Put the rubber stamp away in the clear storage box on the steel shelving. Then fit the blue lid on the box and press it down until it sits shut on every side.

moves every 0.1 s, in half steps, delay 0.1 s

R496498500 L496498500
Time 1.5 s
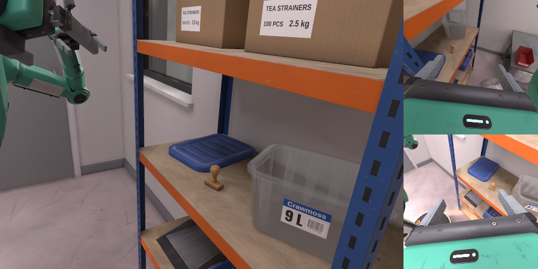C520 R443516369522549584597478488110e376554287 L409523483570539440433510427110e356576570

R500502504
R506510512500502500500
R518522524500504502500
R531534536500508502500
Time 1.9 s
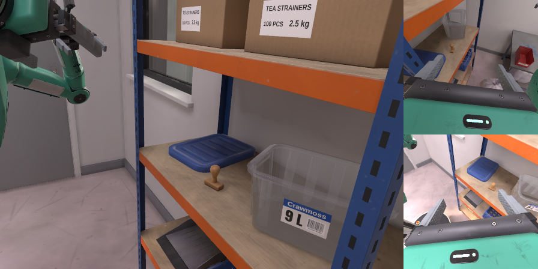C520 R445518370523549584597478487110e376554287 L409523483570539440433510427110e357576570

R543548545500510502500
R549558553502510502500
R555564559502512504500e526484498
R557564561500514504500
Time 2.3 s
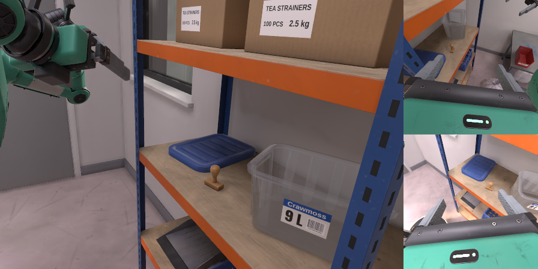C520 R455529381527549583596481480110e377552287 L409523483570539440433510427110e357576570

R557564561500514504500
R557564561502514504500
R557564561502514502500
R557566561502512502500e568468505
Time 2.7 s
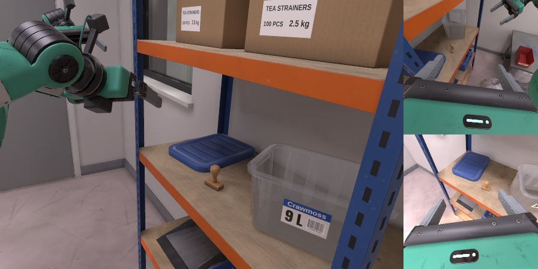C520 R468543393533549580594484471110e386545286 L409523483570539440433509427110e357576570

R557566559502512504500
R557564559502514504496
R557562561500514504500
R557562563498516504489
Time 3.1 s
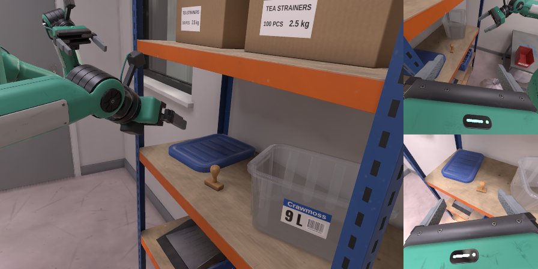C520 R480558406539549578592487462106e401538288 L409523483570539441433509427110e357576570

R559562565496518506500
R559558565496518510489
R559556565494520512500
R559556567492522512490
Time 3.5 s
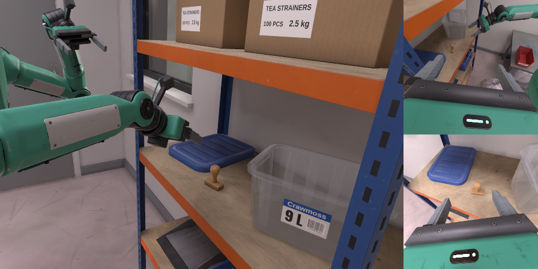C520 R493571419544554572588492452087e423535296 L409523483570539441433509427110e357576570

R559556567492522512500e609506576
R559554567492522512492e601502580
R553550561494522512500
R545544553494518510497
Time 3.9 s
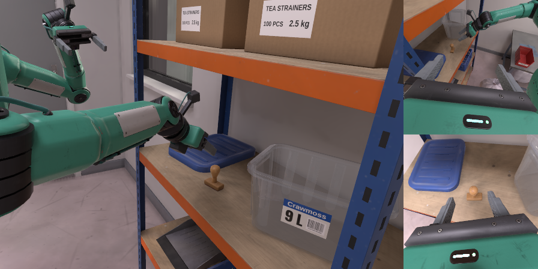C520 R506584433548563561580497440069e445536311 L409523483570539441433510427110e357576570

R535532539496514508500
R522518528498510506500
R510508514498506502500
hold
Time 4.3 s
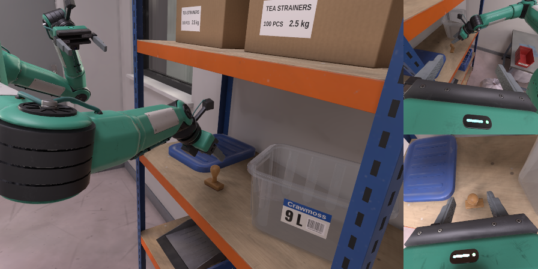C520 R513591441549567555574500433066e456538323 L409523483570539440433509427110e357576570

hold
hold
hold
R498498502
R498500502
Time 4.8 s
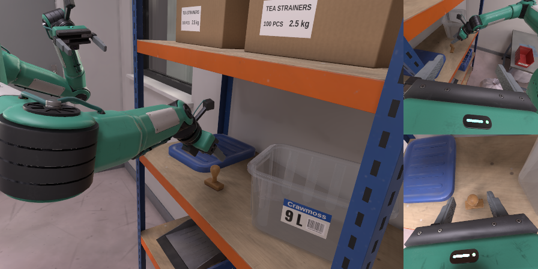C520 R513591441550567555574500433066e457538324 L409523483570539440433510427110e357576570

R500510504498500502500
R504522508496500504500
R508540514492498508500
R510554518490498510496
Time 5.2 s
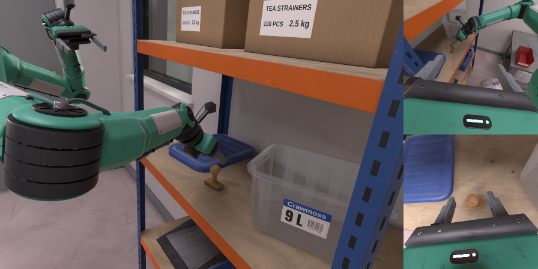C520 R514595442548569554574500433066e458538326 L408523483570539440433510427110e357576570

R514554518490498508500e527504540
R512546516492500504491
R510536514496500502500
R506530512498500500497
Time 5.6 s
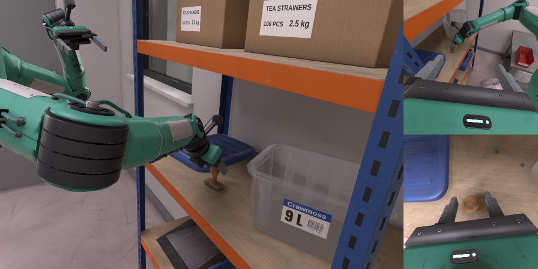C520 R517606446544575549575500434055e463540333 L409523483570539440433509427110e357576570

R504518510
R502510506
hold
hold
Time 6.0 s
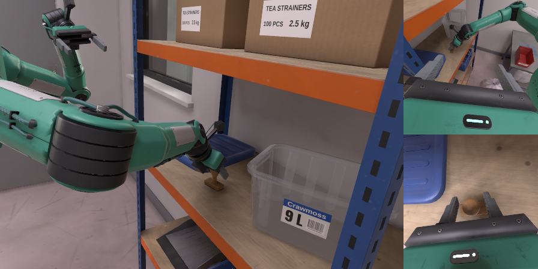C520 R519610447544575549575500434052e465542336 L409523483570539440433510427110e357576570

R496498500500500500460
R496498500500500500460
R498498500500500500469
R498498500
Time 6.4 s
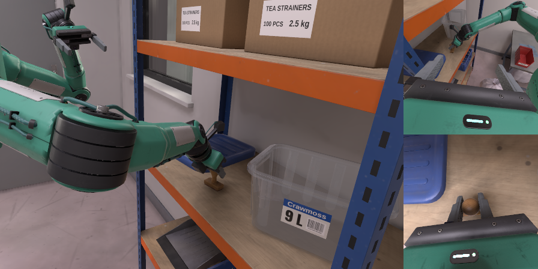C520 R519610447544575549575500434029e465542337 L409523483570539440433510427110e357576570

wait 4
R496496500
R494496500
hold
hold
R498496502
R498488502
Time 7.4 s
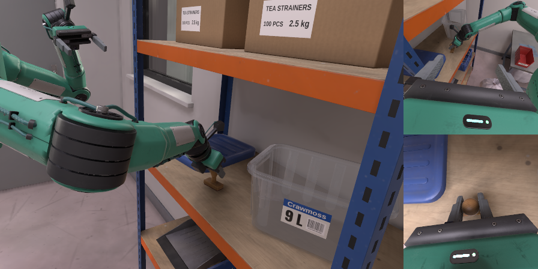C520 R518610447544575549575500434029e465542336 L409523483570539440433509427110e357576570

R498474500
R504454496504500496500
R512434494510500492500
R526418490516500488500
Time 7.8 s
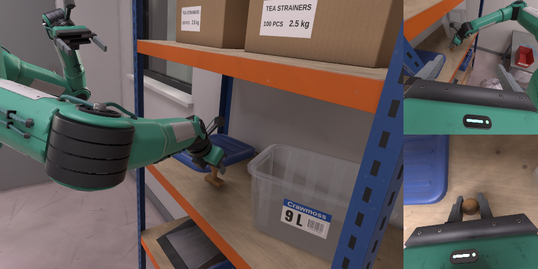C520 R519605447545574550575499434029e464541335 L409523483570539440433509427110e357576570

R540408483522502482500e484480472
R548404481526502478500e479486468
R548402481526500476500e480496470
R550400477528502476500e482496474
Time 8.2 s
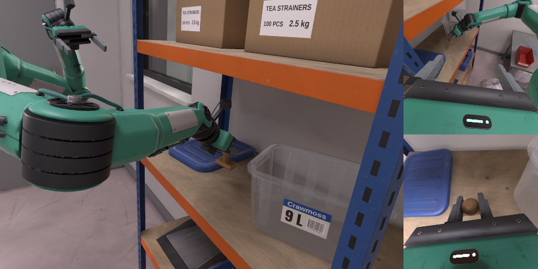C520 R527587444553560559574500433029e460537328 L409523483570539440433509427110e357576570

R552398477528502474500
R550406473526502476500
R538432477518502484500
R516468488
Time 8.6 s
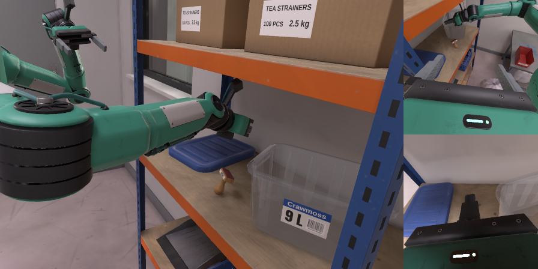C520 R539567439563537568574500432000e456537323 L409523483570539440433509427110e357576570

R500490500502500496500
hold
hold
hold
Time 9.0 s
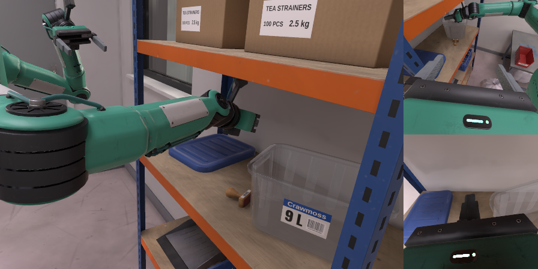C520 R541563438564533569573500432000e455537322 L409523483570539440433509427110e357576570

hold
R488504504498502502500
R476512508494506504500
R458526517490510508500
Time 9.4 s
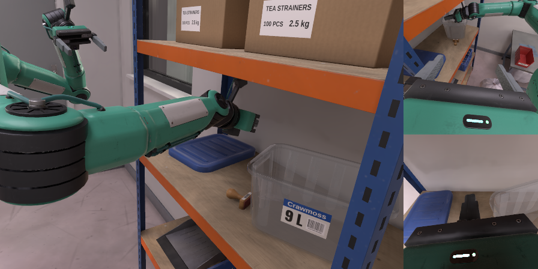C520 R540564438565533569573500432000e455537322 L409523483570539440433509427110e357576570

R444538521488516512500
R430546527486520516500
R420554529482522518500
R418556529482524520500
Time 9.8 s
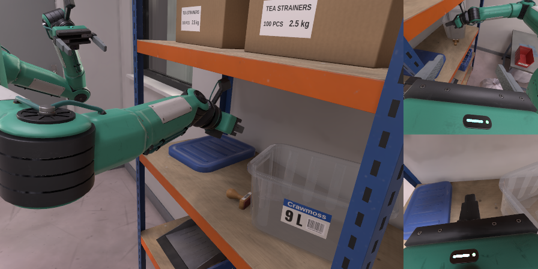C520 R530571442568545558565500424000e457540325 L409523483570539440433510427110e357576570

R424554527484526520510e535508551
R442546517488528518508
R464534505490530516509
R490524490494532512500
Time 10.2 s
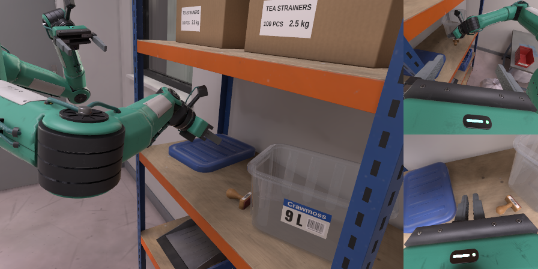C520 R515583447570560540550499414006e463542334 L409523483570539440433509427110e357576570

R510514480498534508522
R520510474498536506500
R524508472498538504533
R526508472500538504500
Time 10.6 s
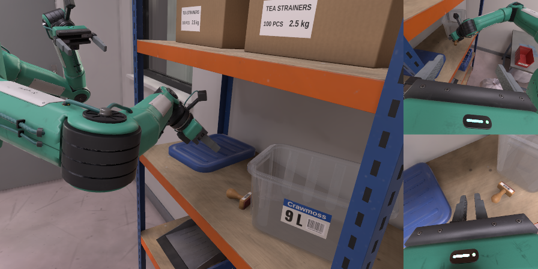C520 R516587443573566520527499404027e467544341 L409523483570539440433509427110e357576570

R526506472500538504511e515498532
R524506472500536504500e512502528
R522506472500536504511e513504532
R522508472502538504500
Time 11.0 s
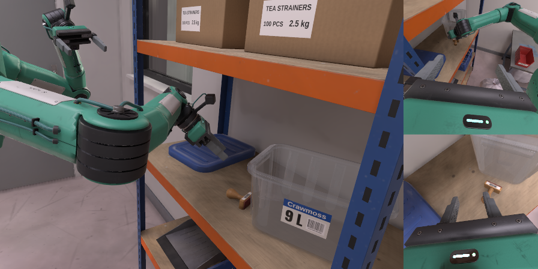C520 R522589437573568500500499400050e469544346 L409523483570539440433509427110e357576570

R524506474502538504511
R522506472502536506500
R522506472502536504511
R520506472502536504500
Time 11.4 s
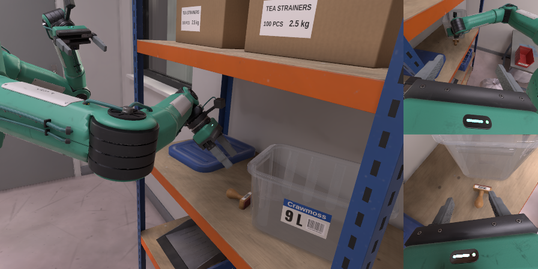C520 R527591431568571481473500404072e471546351 L409523483570539440433509427110e357576570

R520506474502536504508
R518504478502532502500
R514504482500528502503
R510502486500520502500
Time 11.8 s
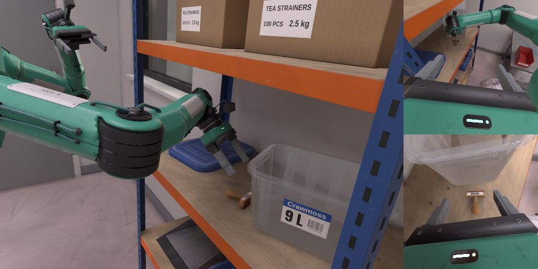C520 R532593426559573465449500414091e473547356 L409523483570539440433509427110e357576570

R506500490502512502500
hold
R496498500500502500500
R496498500
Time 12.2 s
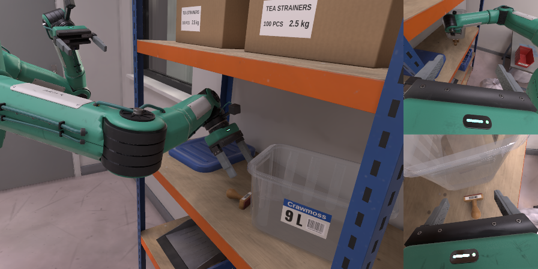C520 R534594423554574460440500420094e473548358 L409523483570539440433509427110e357576570

hold
R498498500
R500506500
R500518498502500502500
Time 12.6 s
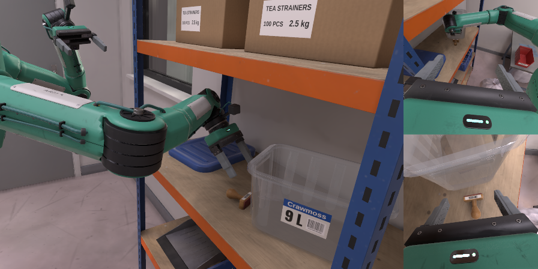C520 R534594423554574460440500420094e473548358 L409523483570539440433509427110e357576570

R504536496504500506500
R506550494506498508500
R508556492506498508500
R508554492506500506496e498514502
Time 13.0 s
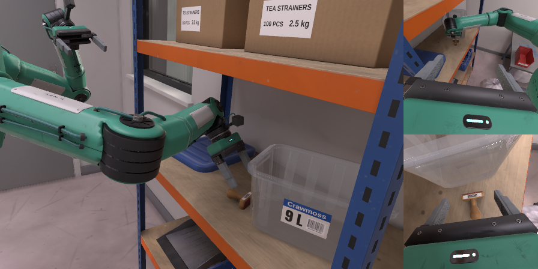C520 R535603423551578462440500420094e473551358 L409523483570539440433509427110e357576570

R508548494504500504500
R508540494504500504497
R508532492
R508524492
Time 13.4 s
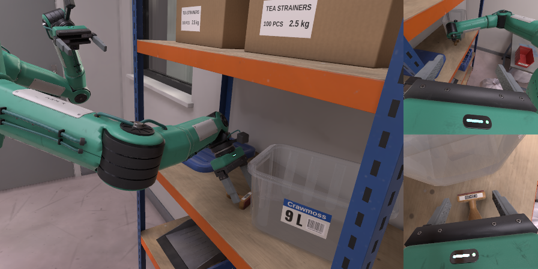C520 R538613421547580464440500420087e472554358 L409523483570539440433509427110e357576570

R504518496
R502510498
hold
R498498500500498500497
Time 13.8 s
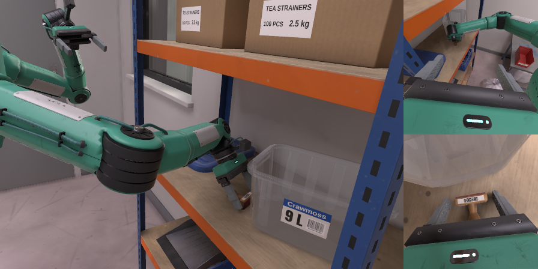C520 R539617420548581465440500420087e472555358 L409523483570539440433509427110e357576570

R496498500500498500460
R496498498500500500460
R498496500500500500460
R498496500500500500490
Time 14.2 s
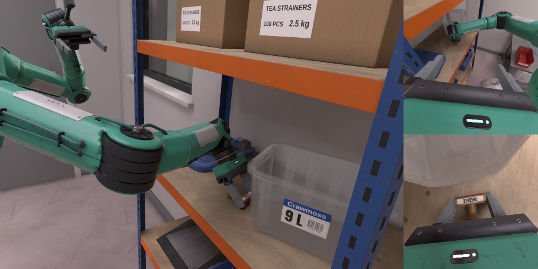C520 R539617420548581465441500419061e472555358 L409523483570539440433510427110e357576570

R498498500500500498490
R498498500500500498490
hold
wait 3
R496488500
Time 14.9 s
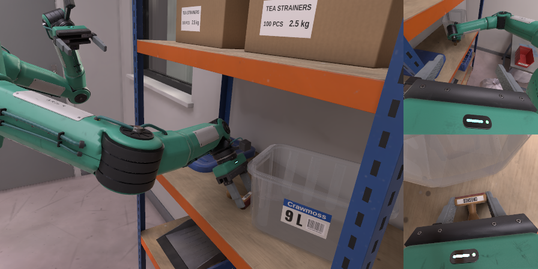C520 R539617420548580465441500419061e472555358 L409523483570539440433510427110e357576570

R496476500
R492458504498496498500
R486444510496492496500
R478436518494484492500
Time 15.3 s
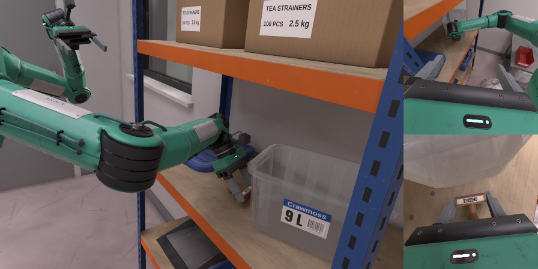C520 R538611421550580465443500418061e472554357 L409523483570539440433509427110e357576570

R472432524494476488500
R466434529492472486500
R463434533492470484500
R463434535492468484500
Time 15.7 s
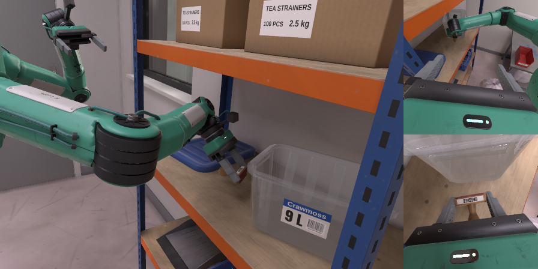C520 R533598426562573472458500409061e471549354 L408523483570539440433510427110e357576570

R465432537494468484500e500474490
R463434537496470482500e500474490
R465434535496470482500
R472438528498470482500
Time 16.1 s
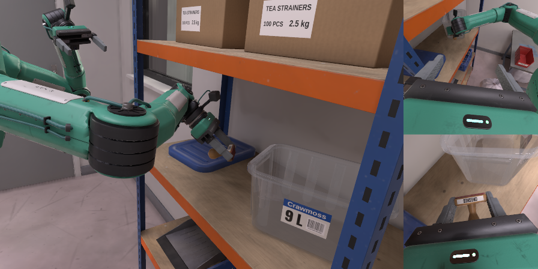C520 R525584434576563485480500402061e471544351 L409523483570539440433509427110e357576570

R486442518498470482500
R516450494498472482500
R544458471500474484500
R565466453502476484500
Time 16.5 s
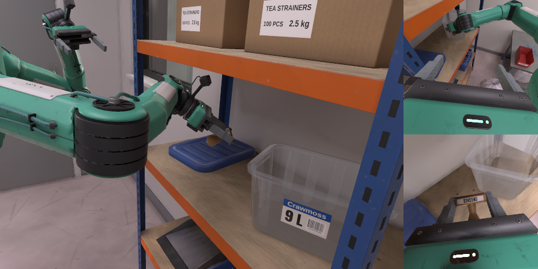C520 R526573436585553501502499400061e469541345 L408523484570539440433509427110e357576570

R577468445502476482500
R581470443502476482500
R581470441504476484500e463486443
R579468441504476484500
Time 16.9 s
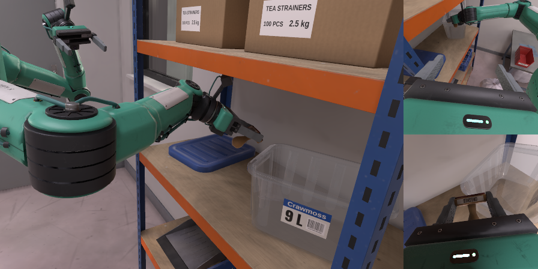C520 R542567424589543517519500402061e461540330 L409523483570539440433510427110e357576570

R579468443506476482500
R577470443506476484500
R577470443506478484500
R573470445506478484500
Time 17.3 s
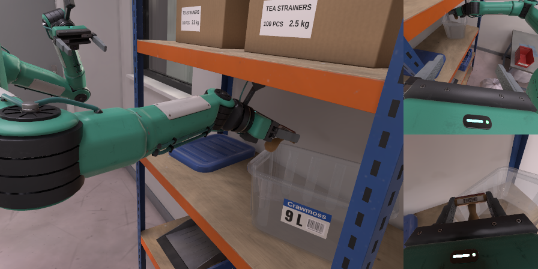C520 R560561412589531534536500407061e454538321 L409523483570539440433510427110e357576570

R565474451506480486500
R549478461506486490500
R532482475504492494500
R514488490502496496500
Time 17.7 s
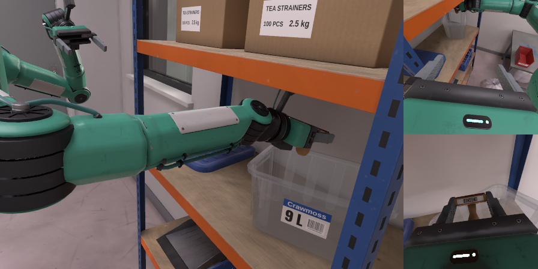C520 R573556403586522546548500412061e453537319 L409523483570539440433510427110e357576570

R502494496
R496498500
hold
hold
hold
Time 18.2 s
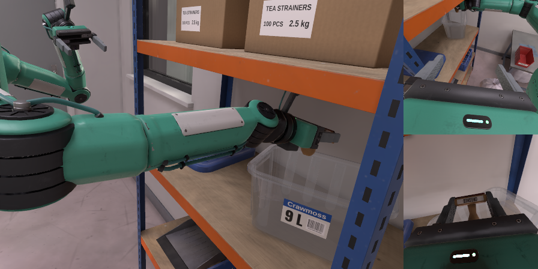C520 R574556402586521548549500413061e453537320 L409523483570539440433509427110e357576570

R498506504498500504500
R498518506494500510500e510480512 Le498502500
R500536508490500518500
R502548510486500524500
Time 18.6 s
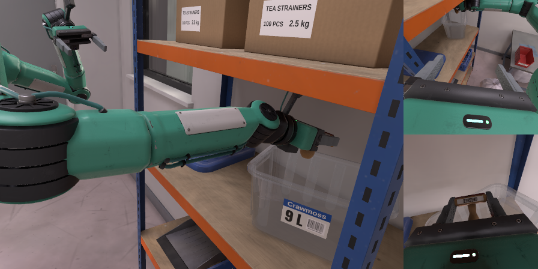C520 R574559403584526547549500413061e454535320 L409523483570539440433510427110e357576570

R502560514482500528500
R500564514482500530500
R500566514483500532500
R500566512483500532500e535486551
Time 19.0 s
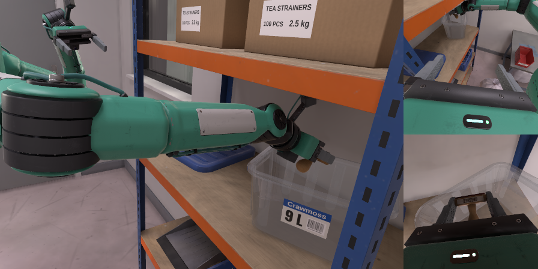C520 R575573405576549542549500413061e458531326 L409523483570539440433509427110e357576570

R500564512483500532500
R498562512482502530500
R498566512482502530500
R500564512483500532500
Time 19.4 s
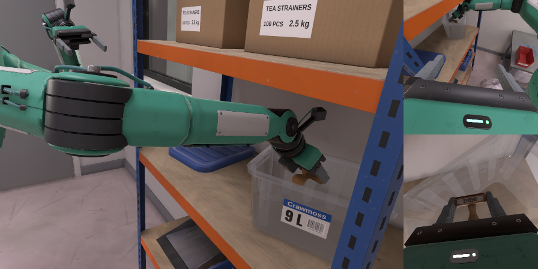C520 R576587407563570534548500412061e465529336 L409523483570539440433510427110e356575570

R498564512481500532500
R498562512482500530500
R496560510484502526500
R496556508486502524500
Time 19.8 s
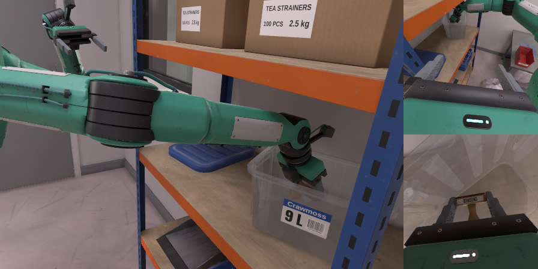C520 R577602409544586525548500412061e471532350 L409523483570539441433509427110e357575570

R496550504490500516500
R496544502494500508500
R496532500
R496518500
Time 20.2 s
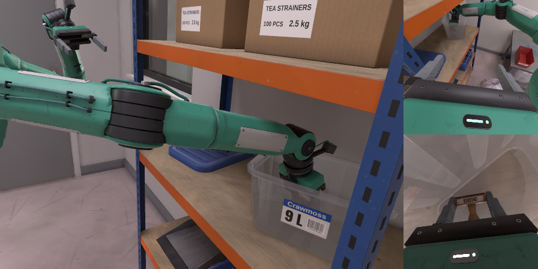C520 R577613410535592519548500412061e475537362 L409523483570539440433509427110e357575570

R496506502
hold
hold
hold
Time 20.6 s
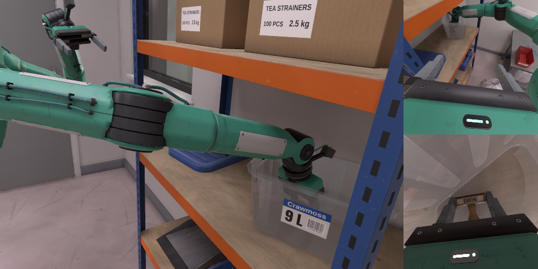C520 R577615410535592519548500412061e475539363 L409523483570539440433510427110e357575570

hold
hold
hold
R496494498
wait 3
R496498502
R496504502
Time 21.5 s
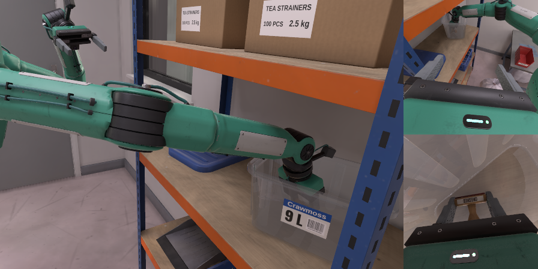C520 R577614410535592519548500412061e475539362 L409523483570539440433510427110e357575570

R496508502
R496508500
R496508500
R496508500
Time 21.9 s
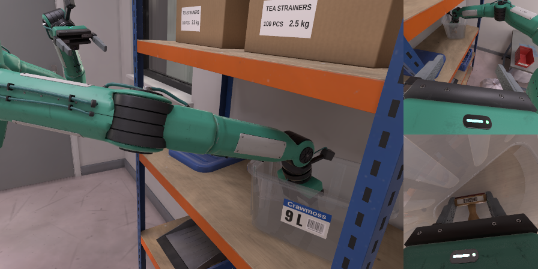C520 R577616410535592519548500412061e475540363 L409523483570539440433509427110e357575570

R496496500
hold
hold
hold
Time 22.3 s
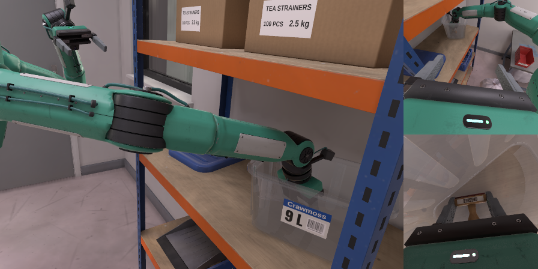C520 R577616410535592519548500412061e475540363 L409523483570539440433509427110e357575570

hold
hold
R496496498500500500518
hold
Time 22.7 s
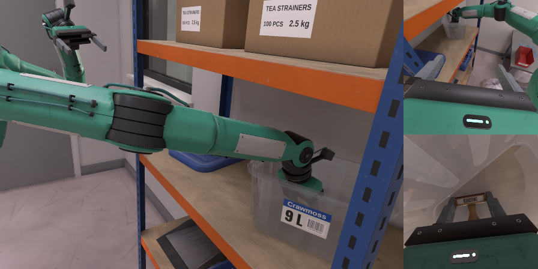C520 R577616410535592519548500412063e475540363 L409523483570539440433509427110e357575570

hold
hold
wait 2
R496488502
R496474502
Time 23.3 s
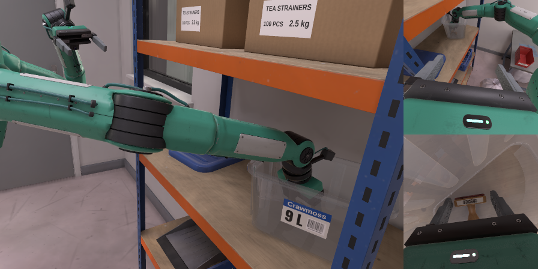C520 R577616410535592519548500412079e475540363 L409523483570539440433510427110e357575570

R496456500502500496500
R494442498504500492495
R494432494508500486500
R496428492512500478494
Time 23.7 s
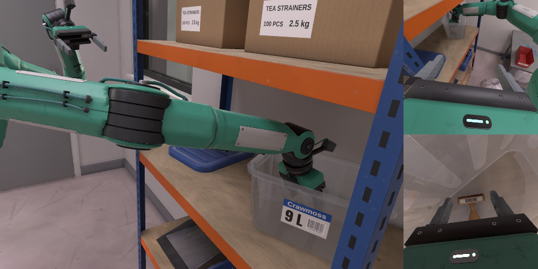C520 R577609410538590520548500412076e474536359 L409523483570539440433509427110e357575570

R496428490516500472500
R494428490517498468495
R494426490519498466500
R494426490519500466495
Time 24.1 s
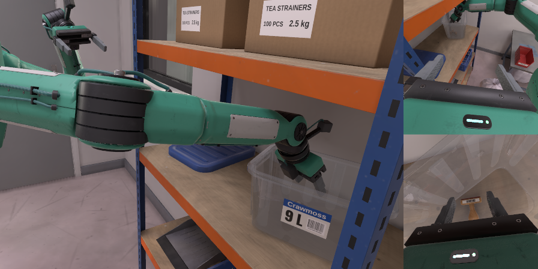C520 R576594408554579529548499412065e469531344 L409523483570539440433510427110e357575570

R494426490519500468500
R494424490517498468495
R492426488517498466500e473494458
R492426488519500466495e473502460
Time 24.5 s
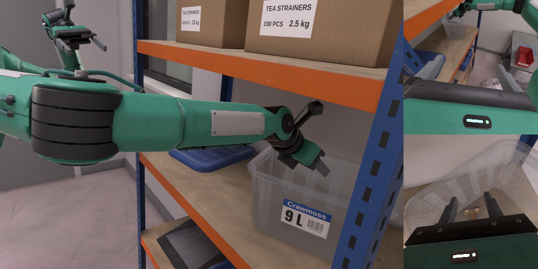C520 R576579406571559539548500412055e462530331 L409523483570539440433509427110e356576570

R490424488519500468500e475512464
R488428490517498468497
R482440504518494472500
R474456522514490478500
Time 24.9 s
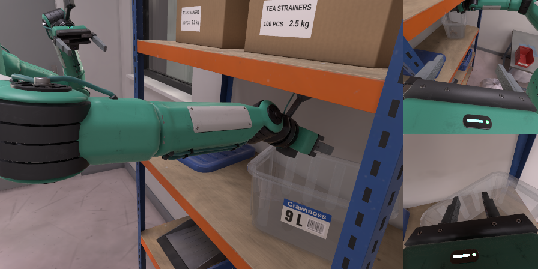C520 R574563403582534546549500413047e455532322 L409523483570539440433510427110e356576570

R461480551510484488500
R449502577506478498500
R441516591502474502500
R438522597500472504500
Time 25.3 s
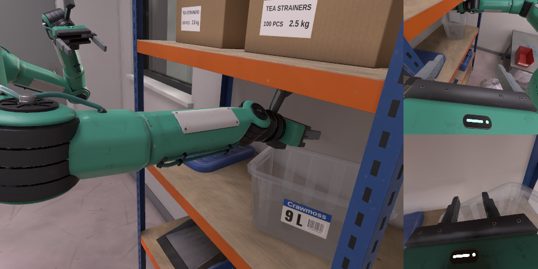C520 R567559413579523557558502419047e454536321 L409523483570539440433510427110e356576570

R436526597500470506500
R436524597500470504500e525472536
R436522597500472504500
R436524597498472506500
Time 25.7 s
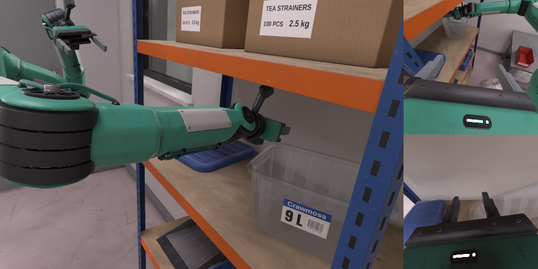C520 R554564433564525572574504433047e458533325 L409523483570539440433509427110e356575570

R438528595498476508500
R443530593498482508500
R453544589496492510500e531536550
R465550581494504512500e527566550 Le500504500
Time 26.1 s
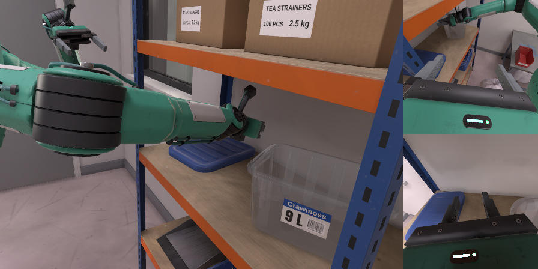C520 R542571454550529582584508446047e464529335 L409523483570539440433509427110e356575570

R471560578494514516500e525584554
R475562578494520516500
R477566580494524518500
R479564578494524518500
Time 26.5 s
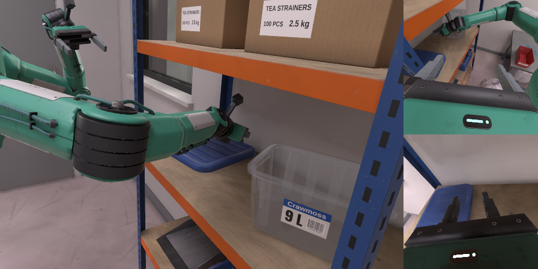C520 R536583471552538577578514440047e469544346 L409523483570539441433509427110e357575570

R483564570494520514500e517550584
R489564558496516510500e511542576
R499560542498510508500
R504556528
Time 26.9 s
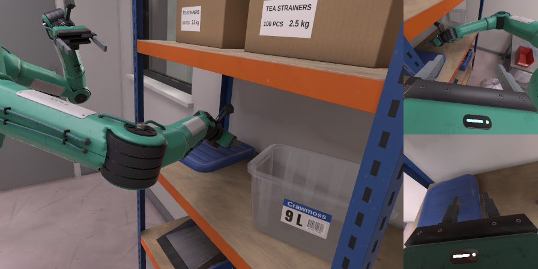C520 R533598486558547567567520428047e473556362 L409523483570539440433509427110e357575570

R508542516500502500500
R504528508
R502512502
R498502502
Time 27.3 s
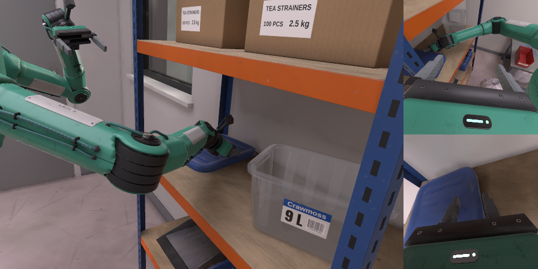C520 R535608490559548565565521426047e472562369 L409523483570539440433509427110e357575570

hold
hold
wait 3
R500498498
hold
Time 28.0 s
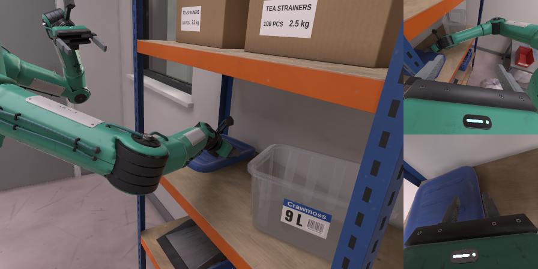C520 R535608491559548565565521427047e472563369 L408523483570539440433509427110e357575570

hold
hold
R496500500
R498504500
R498508500
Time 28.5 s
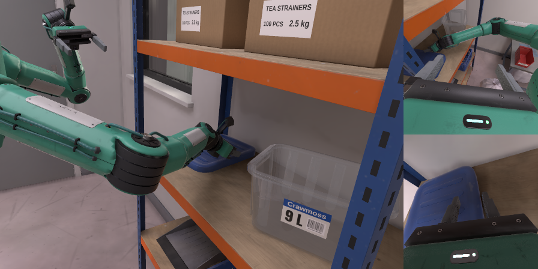C520 R535608490559548565565521427047e472563369 L409523483570539440433509427110e357575570

R498510498
R498510498
R498508498
R498508498
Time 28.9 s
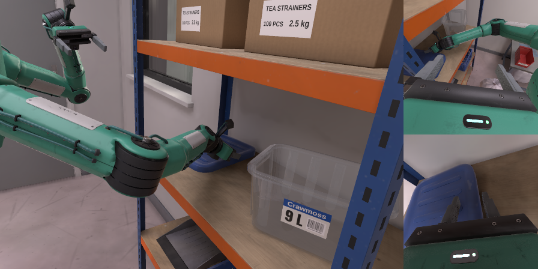C520 R535611490559548565565521427047e472565369 L409523483570539440433509427110e357575570

R498508498
R498510500e502500508
R498510500
R498508500
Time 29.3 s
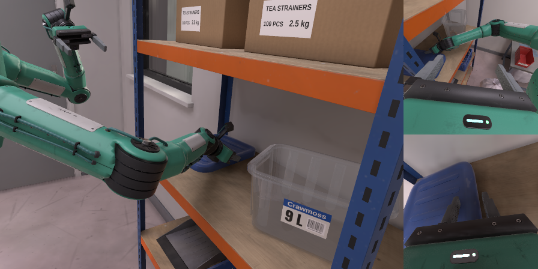C520 R535613490559548565565521427047e472565370 L408523483570539440433510427110e357575570

R498508498
R498510498
R496512498
R496498500
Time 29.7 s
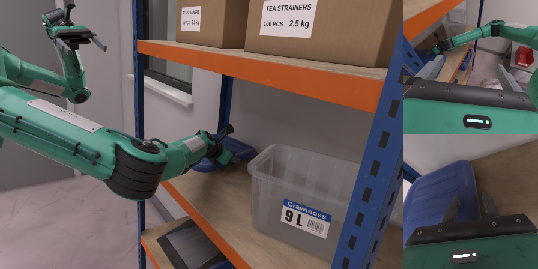C520 R536615490559547566565521427047e471567370 L408523483570539440433509427110e357575570

hold
hold
hold
hold
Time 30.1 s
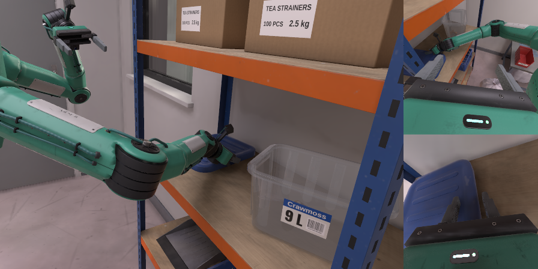C520 R536615490559548565565521427047e471566370 L409523484570539440433509427110e357576570

hold
R498500498
R498502498500500500460
R498502498500500500460
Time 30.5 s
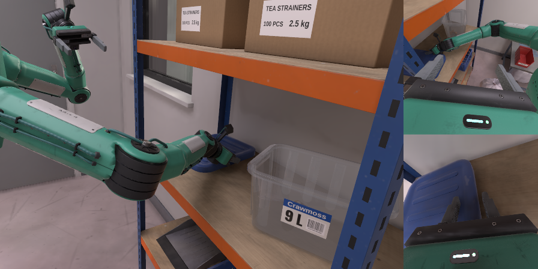C520 R535615490559548565565521427047e471567370 L408523483570539440433510427110e357575570

R498504498498500500464
R498506500
hold
hold
hold
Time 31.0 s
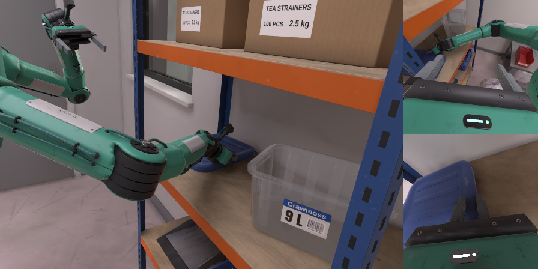C520 R535614490559547566565521427023e471567370 L408523483570539440433510427110e357576570

hold
R498502500
R498496500
R498482498
R498466496
R496446492502500500500
R494434488e508464486
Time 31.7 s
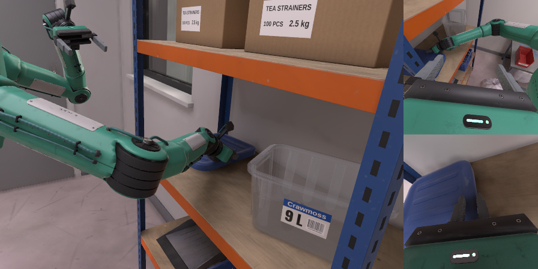C520 R536612490559548565565520426023e472564369 L409523484570539440433509427110e357575570

R496424482504500502500e508456480
R498416476504502502500e506454474
R498412472506504500500e504458472
R498408472506504500500
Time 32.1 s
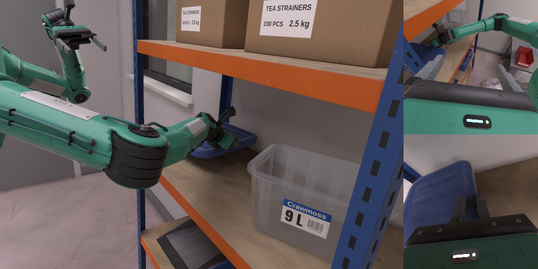C520 R535597486559548565564521426023e473556363 L408523483570539440433510427110e357575570

R500408470506506500500
R499410468506510500500
R501424460506514500500e496476474
R505438450506518500500e494480472
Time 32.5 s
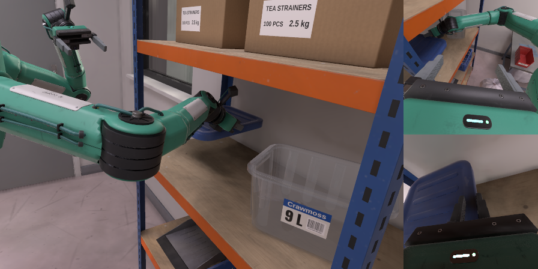C520 R536578480562545564560524424023e473548357 L409523483570539440433509427110e357575570

R511458434506522500500e489488466
R517474422504526500500
R521486410502528500500
R520492406502530500500
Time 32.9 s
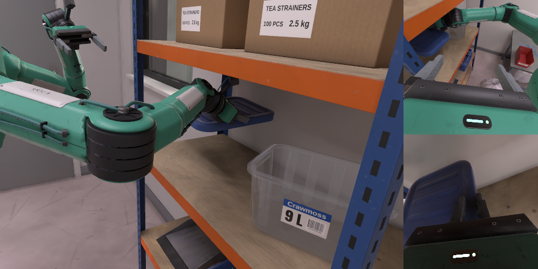C520 R539569466572543554547526416023e470545348 L409523483570539440433509427110e357575570

R518494404502532500500e481496458
R518496404502532500500
R518494404502532500500
R518496402502532500500
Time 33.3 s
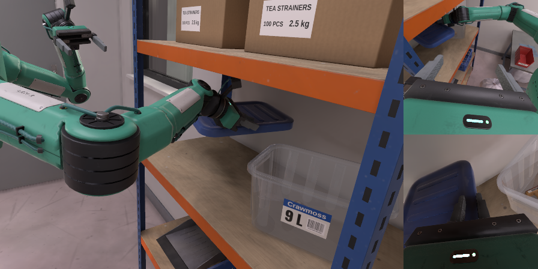C520 R543568446583543536527526407023e466545339 L409523483570539440433509427110e357575570

R518494402502530500500
R518494404502530500500e481492468
R516494402502532500500e484488472
R516494402502532500500
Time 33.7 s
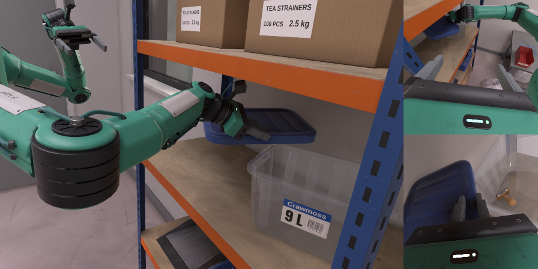C520 R548567425589543517505527404023e461544331 L409523483570539440433509427110e357575570

R516496404502532500500
R516496404502532498500
R514494402502532498500
R512494402502532498500
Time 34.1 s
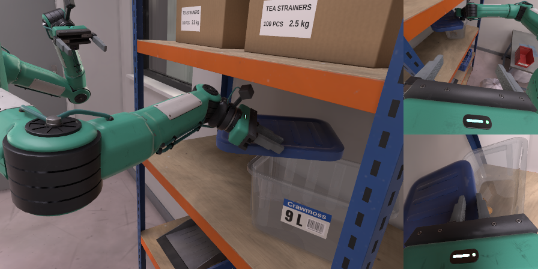C520 R552567403590543495482528406023e457543325 L409523483570539440433509427110e357575570

R512494404502530500500
R513494408502530500500
R511494420502526498500
R509496434500522498500e496492494
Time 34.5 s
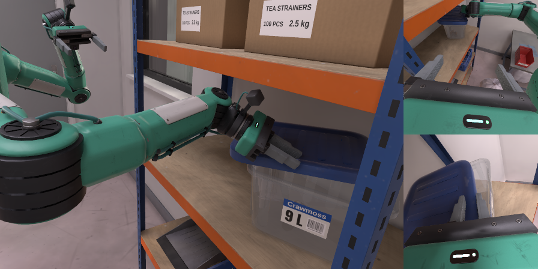C520 R556567383587543475461528412023e454542321 L409523483570539440433510427110e357576570

R505496454500516498500
R500494472502510498500
R498494486
hold
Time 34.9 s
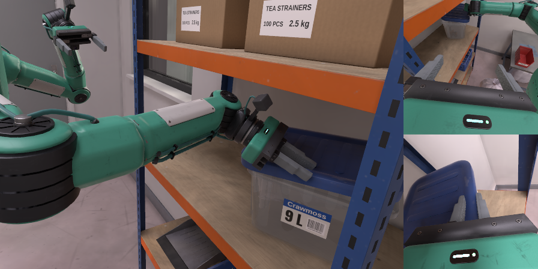C520 R558567372583542464451528418022e453541320 L409523483570539440433509427110e357576570

hold
R496496502
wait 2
R496496502
R494496504
hold
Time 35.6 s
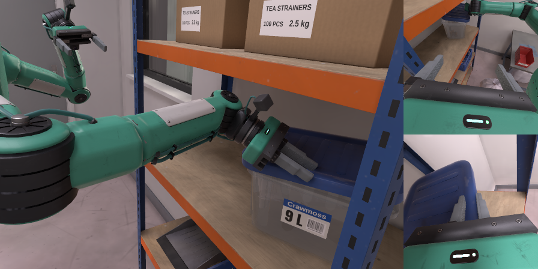C520 R558566371583542464450529418022e453541319 L409523483570539440433509427110e357576570

hold
hold
R496502500
R496510500
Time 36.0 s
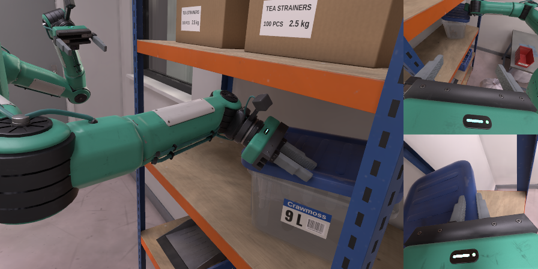C520 R558566371583542464450529418022e453541319 L409523483570539440433509427110e357576570

R498514500
R498516502
R500514502
R504510504
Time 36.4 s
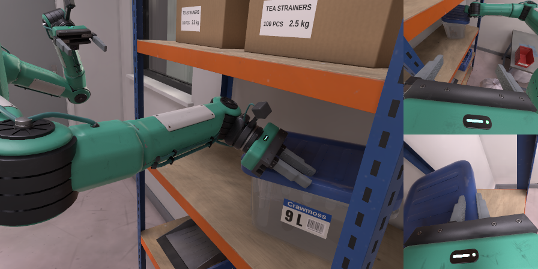C520 R558571371583542464450529418022e453542319 L409523483570539440433509427110e357576570

R508502504
R510498506
R512496504
R514496506
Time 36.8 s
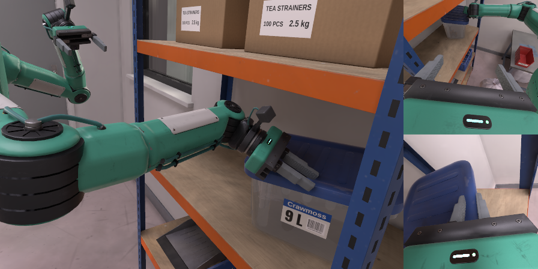C520 R560572372583542464450528418022e454542321 L409523483570539440433509427110e357576570

R512496504
R510498504500502500500
R506500504498500502500
R502502502498500504500
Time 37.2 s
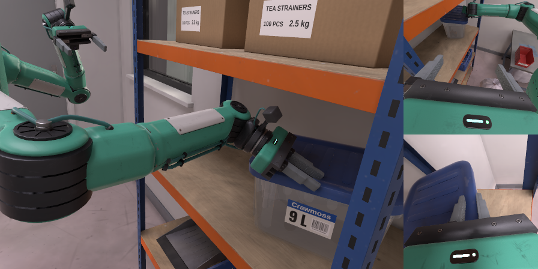C520 R563572373583543464450528418023e456543323 L409523483570539440433510427110e357576570

R500504502498500504500
R500504502498500504500
R500504502498500504500
R500504502500500504500
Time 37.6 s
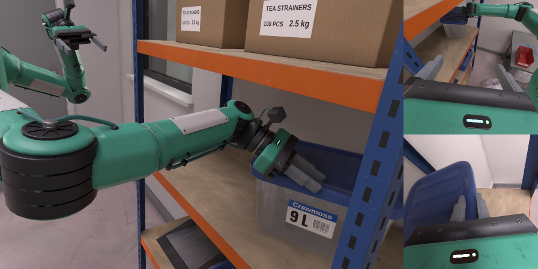C520 R564574373581546463449523417023e457543325 L409523483570539440433510427110e357576570

R500504502500500502500
R500502502500500500500
hold
hold
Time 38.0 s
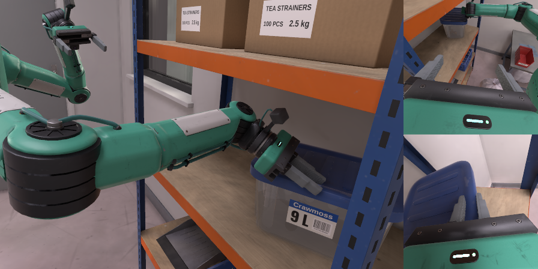C520 R565575373580547463449522417023e457544326 L408523483570539440433510427110e357576570

R498500502500500502514
hold
hold
hold
hold
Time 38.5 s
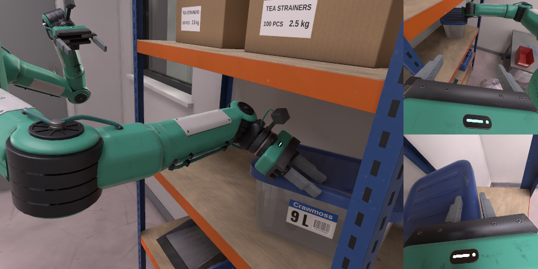C520 R565575373580547463448521417037e458544326 L409523483570539440433509427110e357576570

R496488500
R498478502
R504472514498494502500
R515474532494488506500
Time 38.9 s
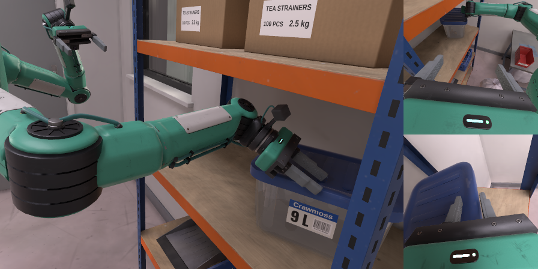C520 R565573374580548463449521417037e458543326 L409523483570539440433510427110e357576570

R527484550490480510500
R533494565488474512500
R537498569486472512500e531496550
R535498569486472512500
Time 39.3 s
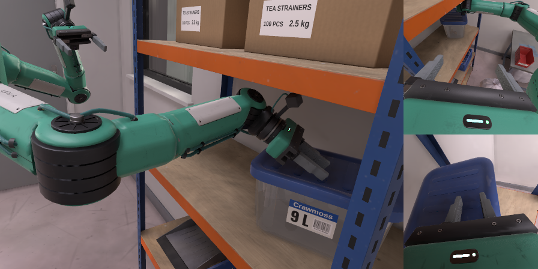C520 R572571385581552472461511408037e462543332 L409523483570539440433509427110e357576570

R531500562488472510500
R525504554490476508500
R515512534494486504500
R504518516498494502500
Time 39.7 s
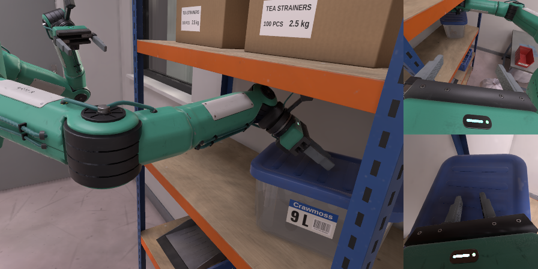C520 R579572397581556482478501402037e467543341 L409523483570539440433509427110e357575570

R500520502
R498516500
R496520500
R498526500
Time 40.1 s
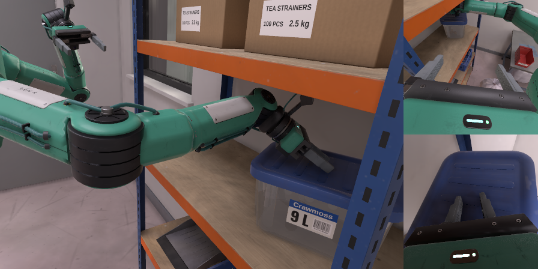C520 R579575398582555483479500402036e468544343 L408523483570539440433510427110e357575570

R500530498500500502500
R502532498
hold
hold
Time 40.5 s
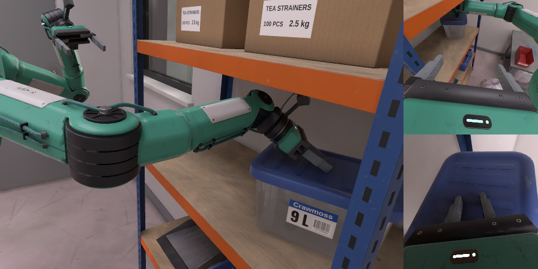C520 R579575398583553483480500402036e468544343 L408523484570539440433510427110e356576570

R502534496
hold
R502532496
R502524496502500504500
R502510496502500502500
R498490498502500496500
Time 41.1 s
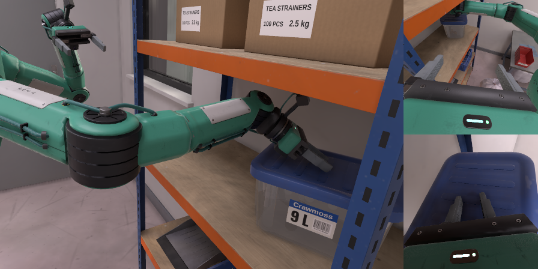C520 R579575398583552482480499402037e468544343 L408523484570539440433510427110e356576570

R488470504500500492512
R466460519500496492500
R441466537500492494520e492488482
R421484551500492496500
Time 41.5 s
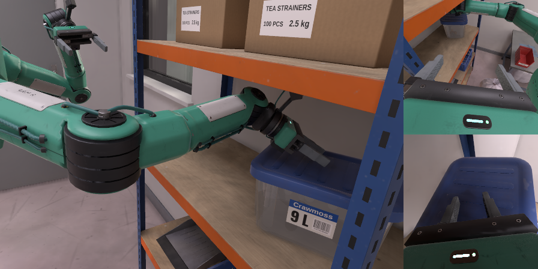C520 R575570401586548484482500402059e467544340 L409523483570539440433509427110e357575570

R413498559500490500515
R409506563500488502500
R409508563500488502514
R407506564500490502500e504502508
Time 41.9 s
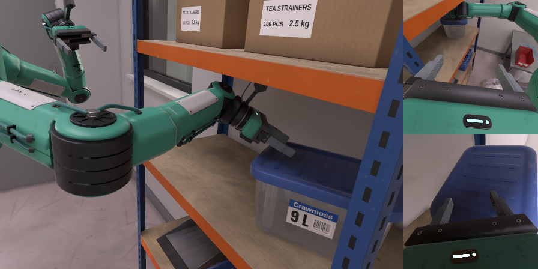C520 R557570414587548491490500401088e465543337 L409523483570539440433509427110e357575570

R407504564500490502513e506502512
R411504563500490502500e508506516
R417506557500490502505e510504522
R437504543500492502500
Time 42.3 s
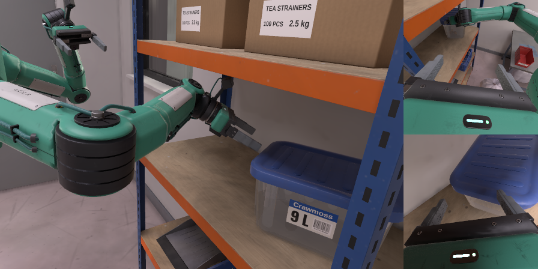C520 R538571427587549498497500400110e465544338 L408523483570539440433510427110e357575570

R458500529
R480500514
R492500504500498500500
hold
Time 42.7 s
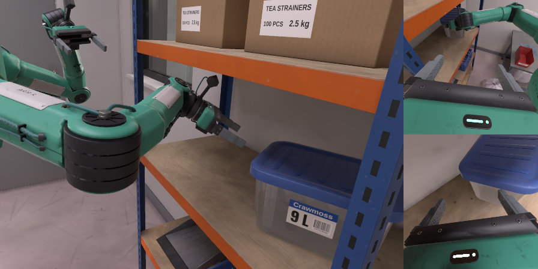C520 R531572432587550500500500400110e467544341 L409523483570539440433509427110e357575570

hold
hold
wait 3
R498498498
hold
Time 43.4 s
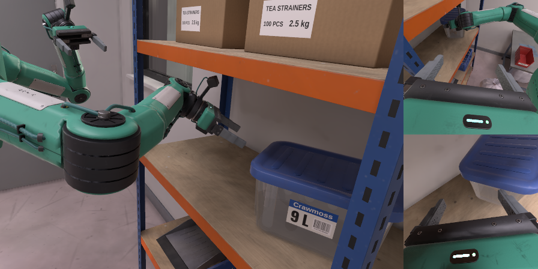C520 R531572432587550501501500400110e466544340 L409523483570539440433509427110e357575570

hold
hold
hold
hold
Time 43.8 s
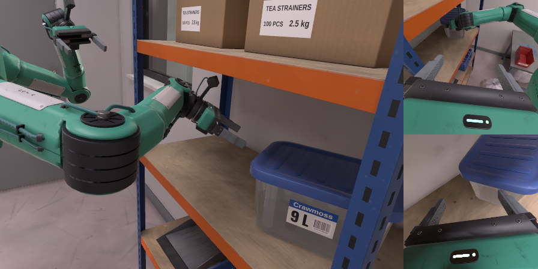C520 R531572431587550501501500400110e466544340 L409523483570539440433509427110e357575570

hold
hold
hold
hold
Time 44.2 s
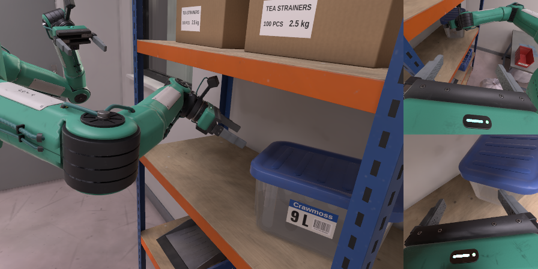C520 R531572431587550501501500400110e466544340 L409523483570539440433509427110e357575570

done
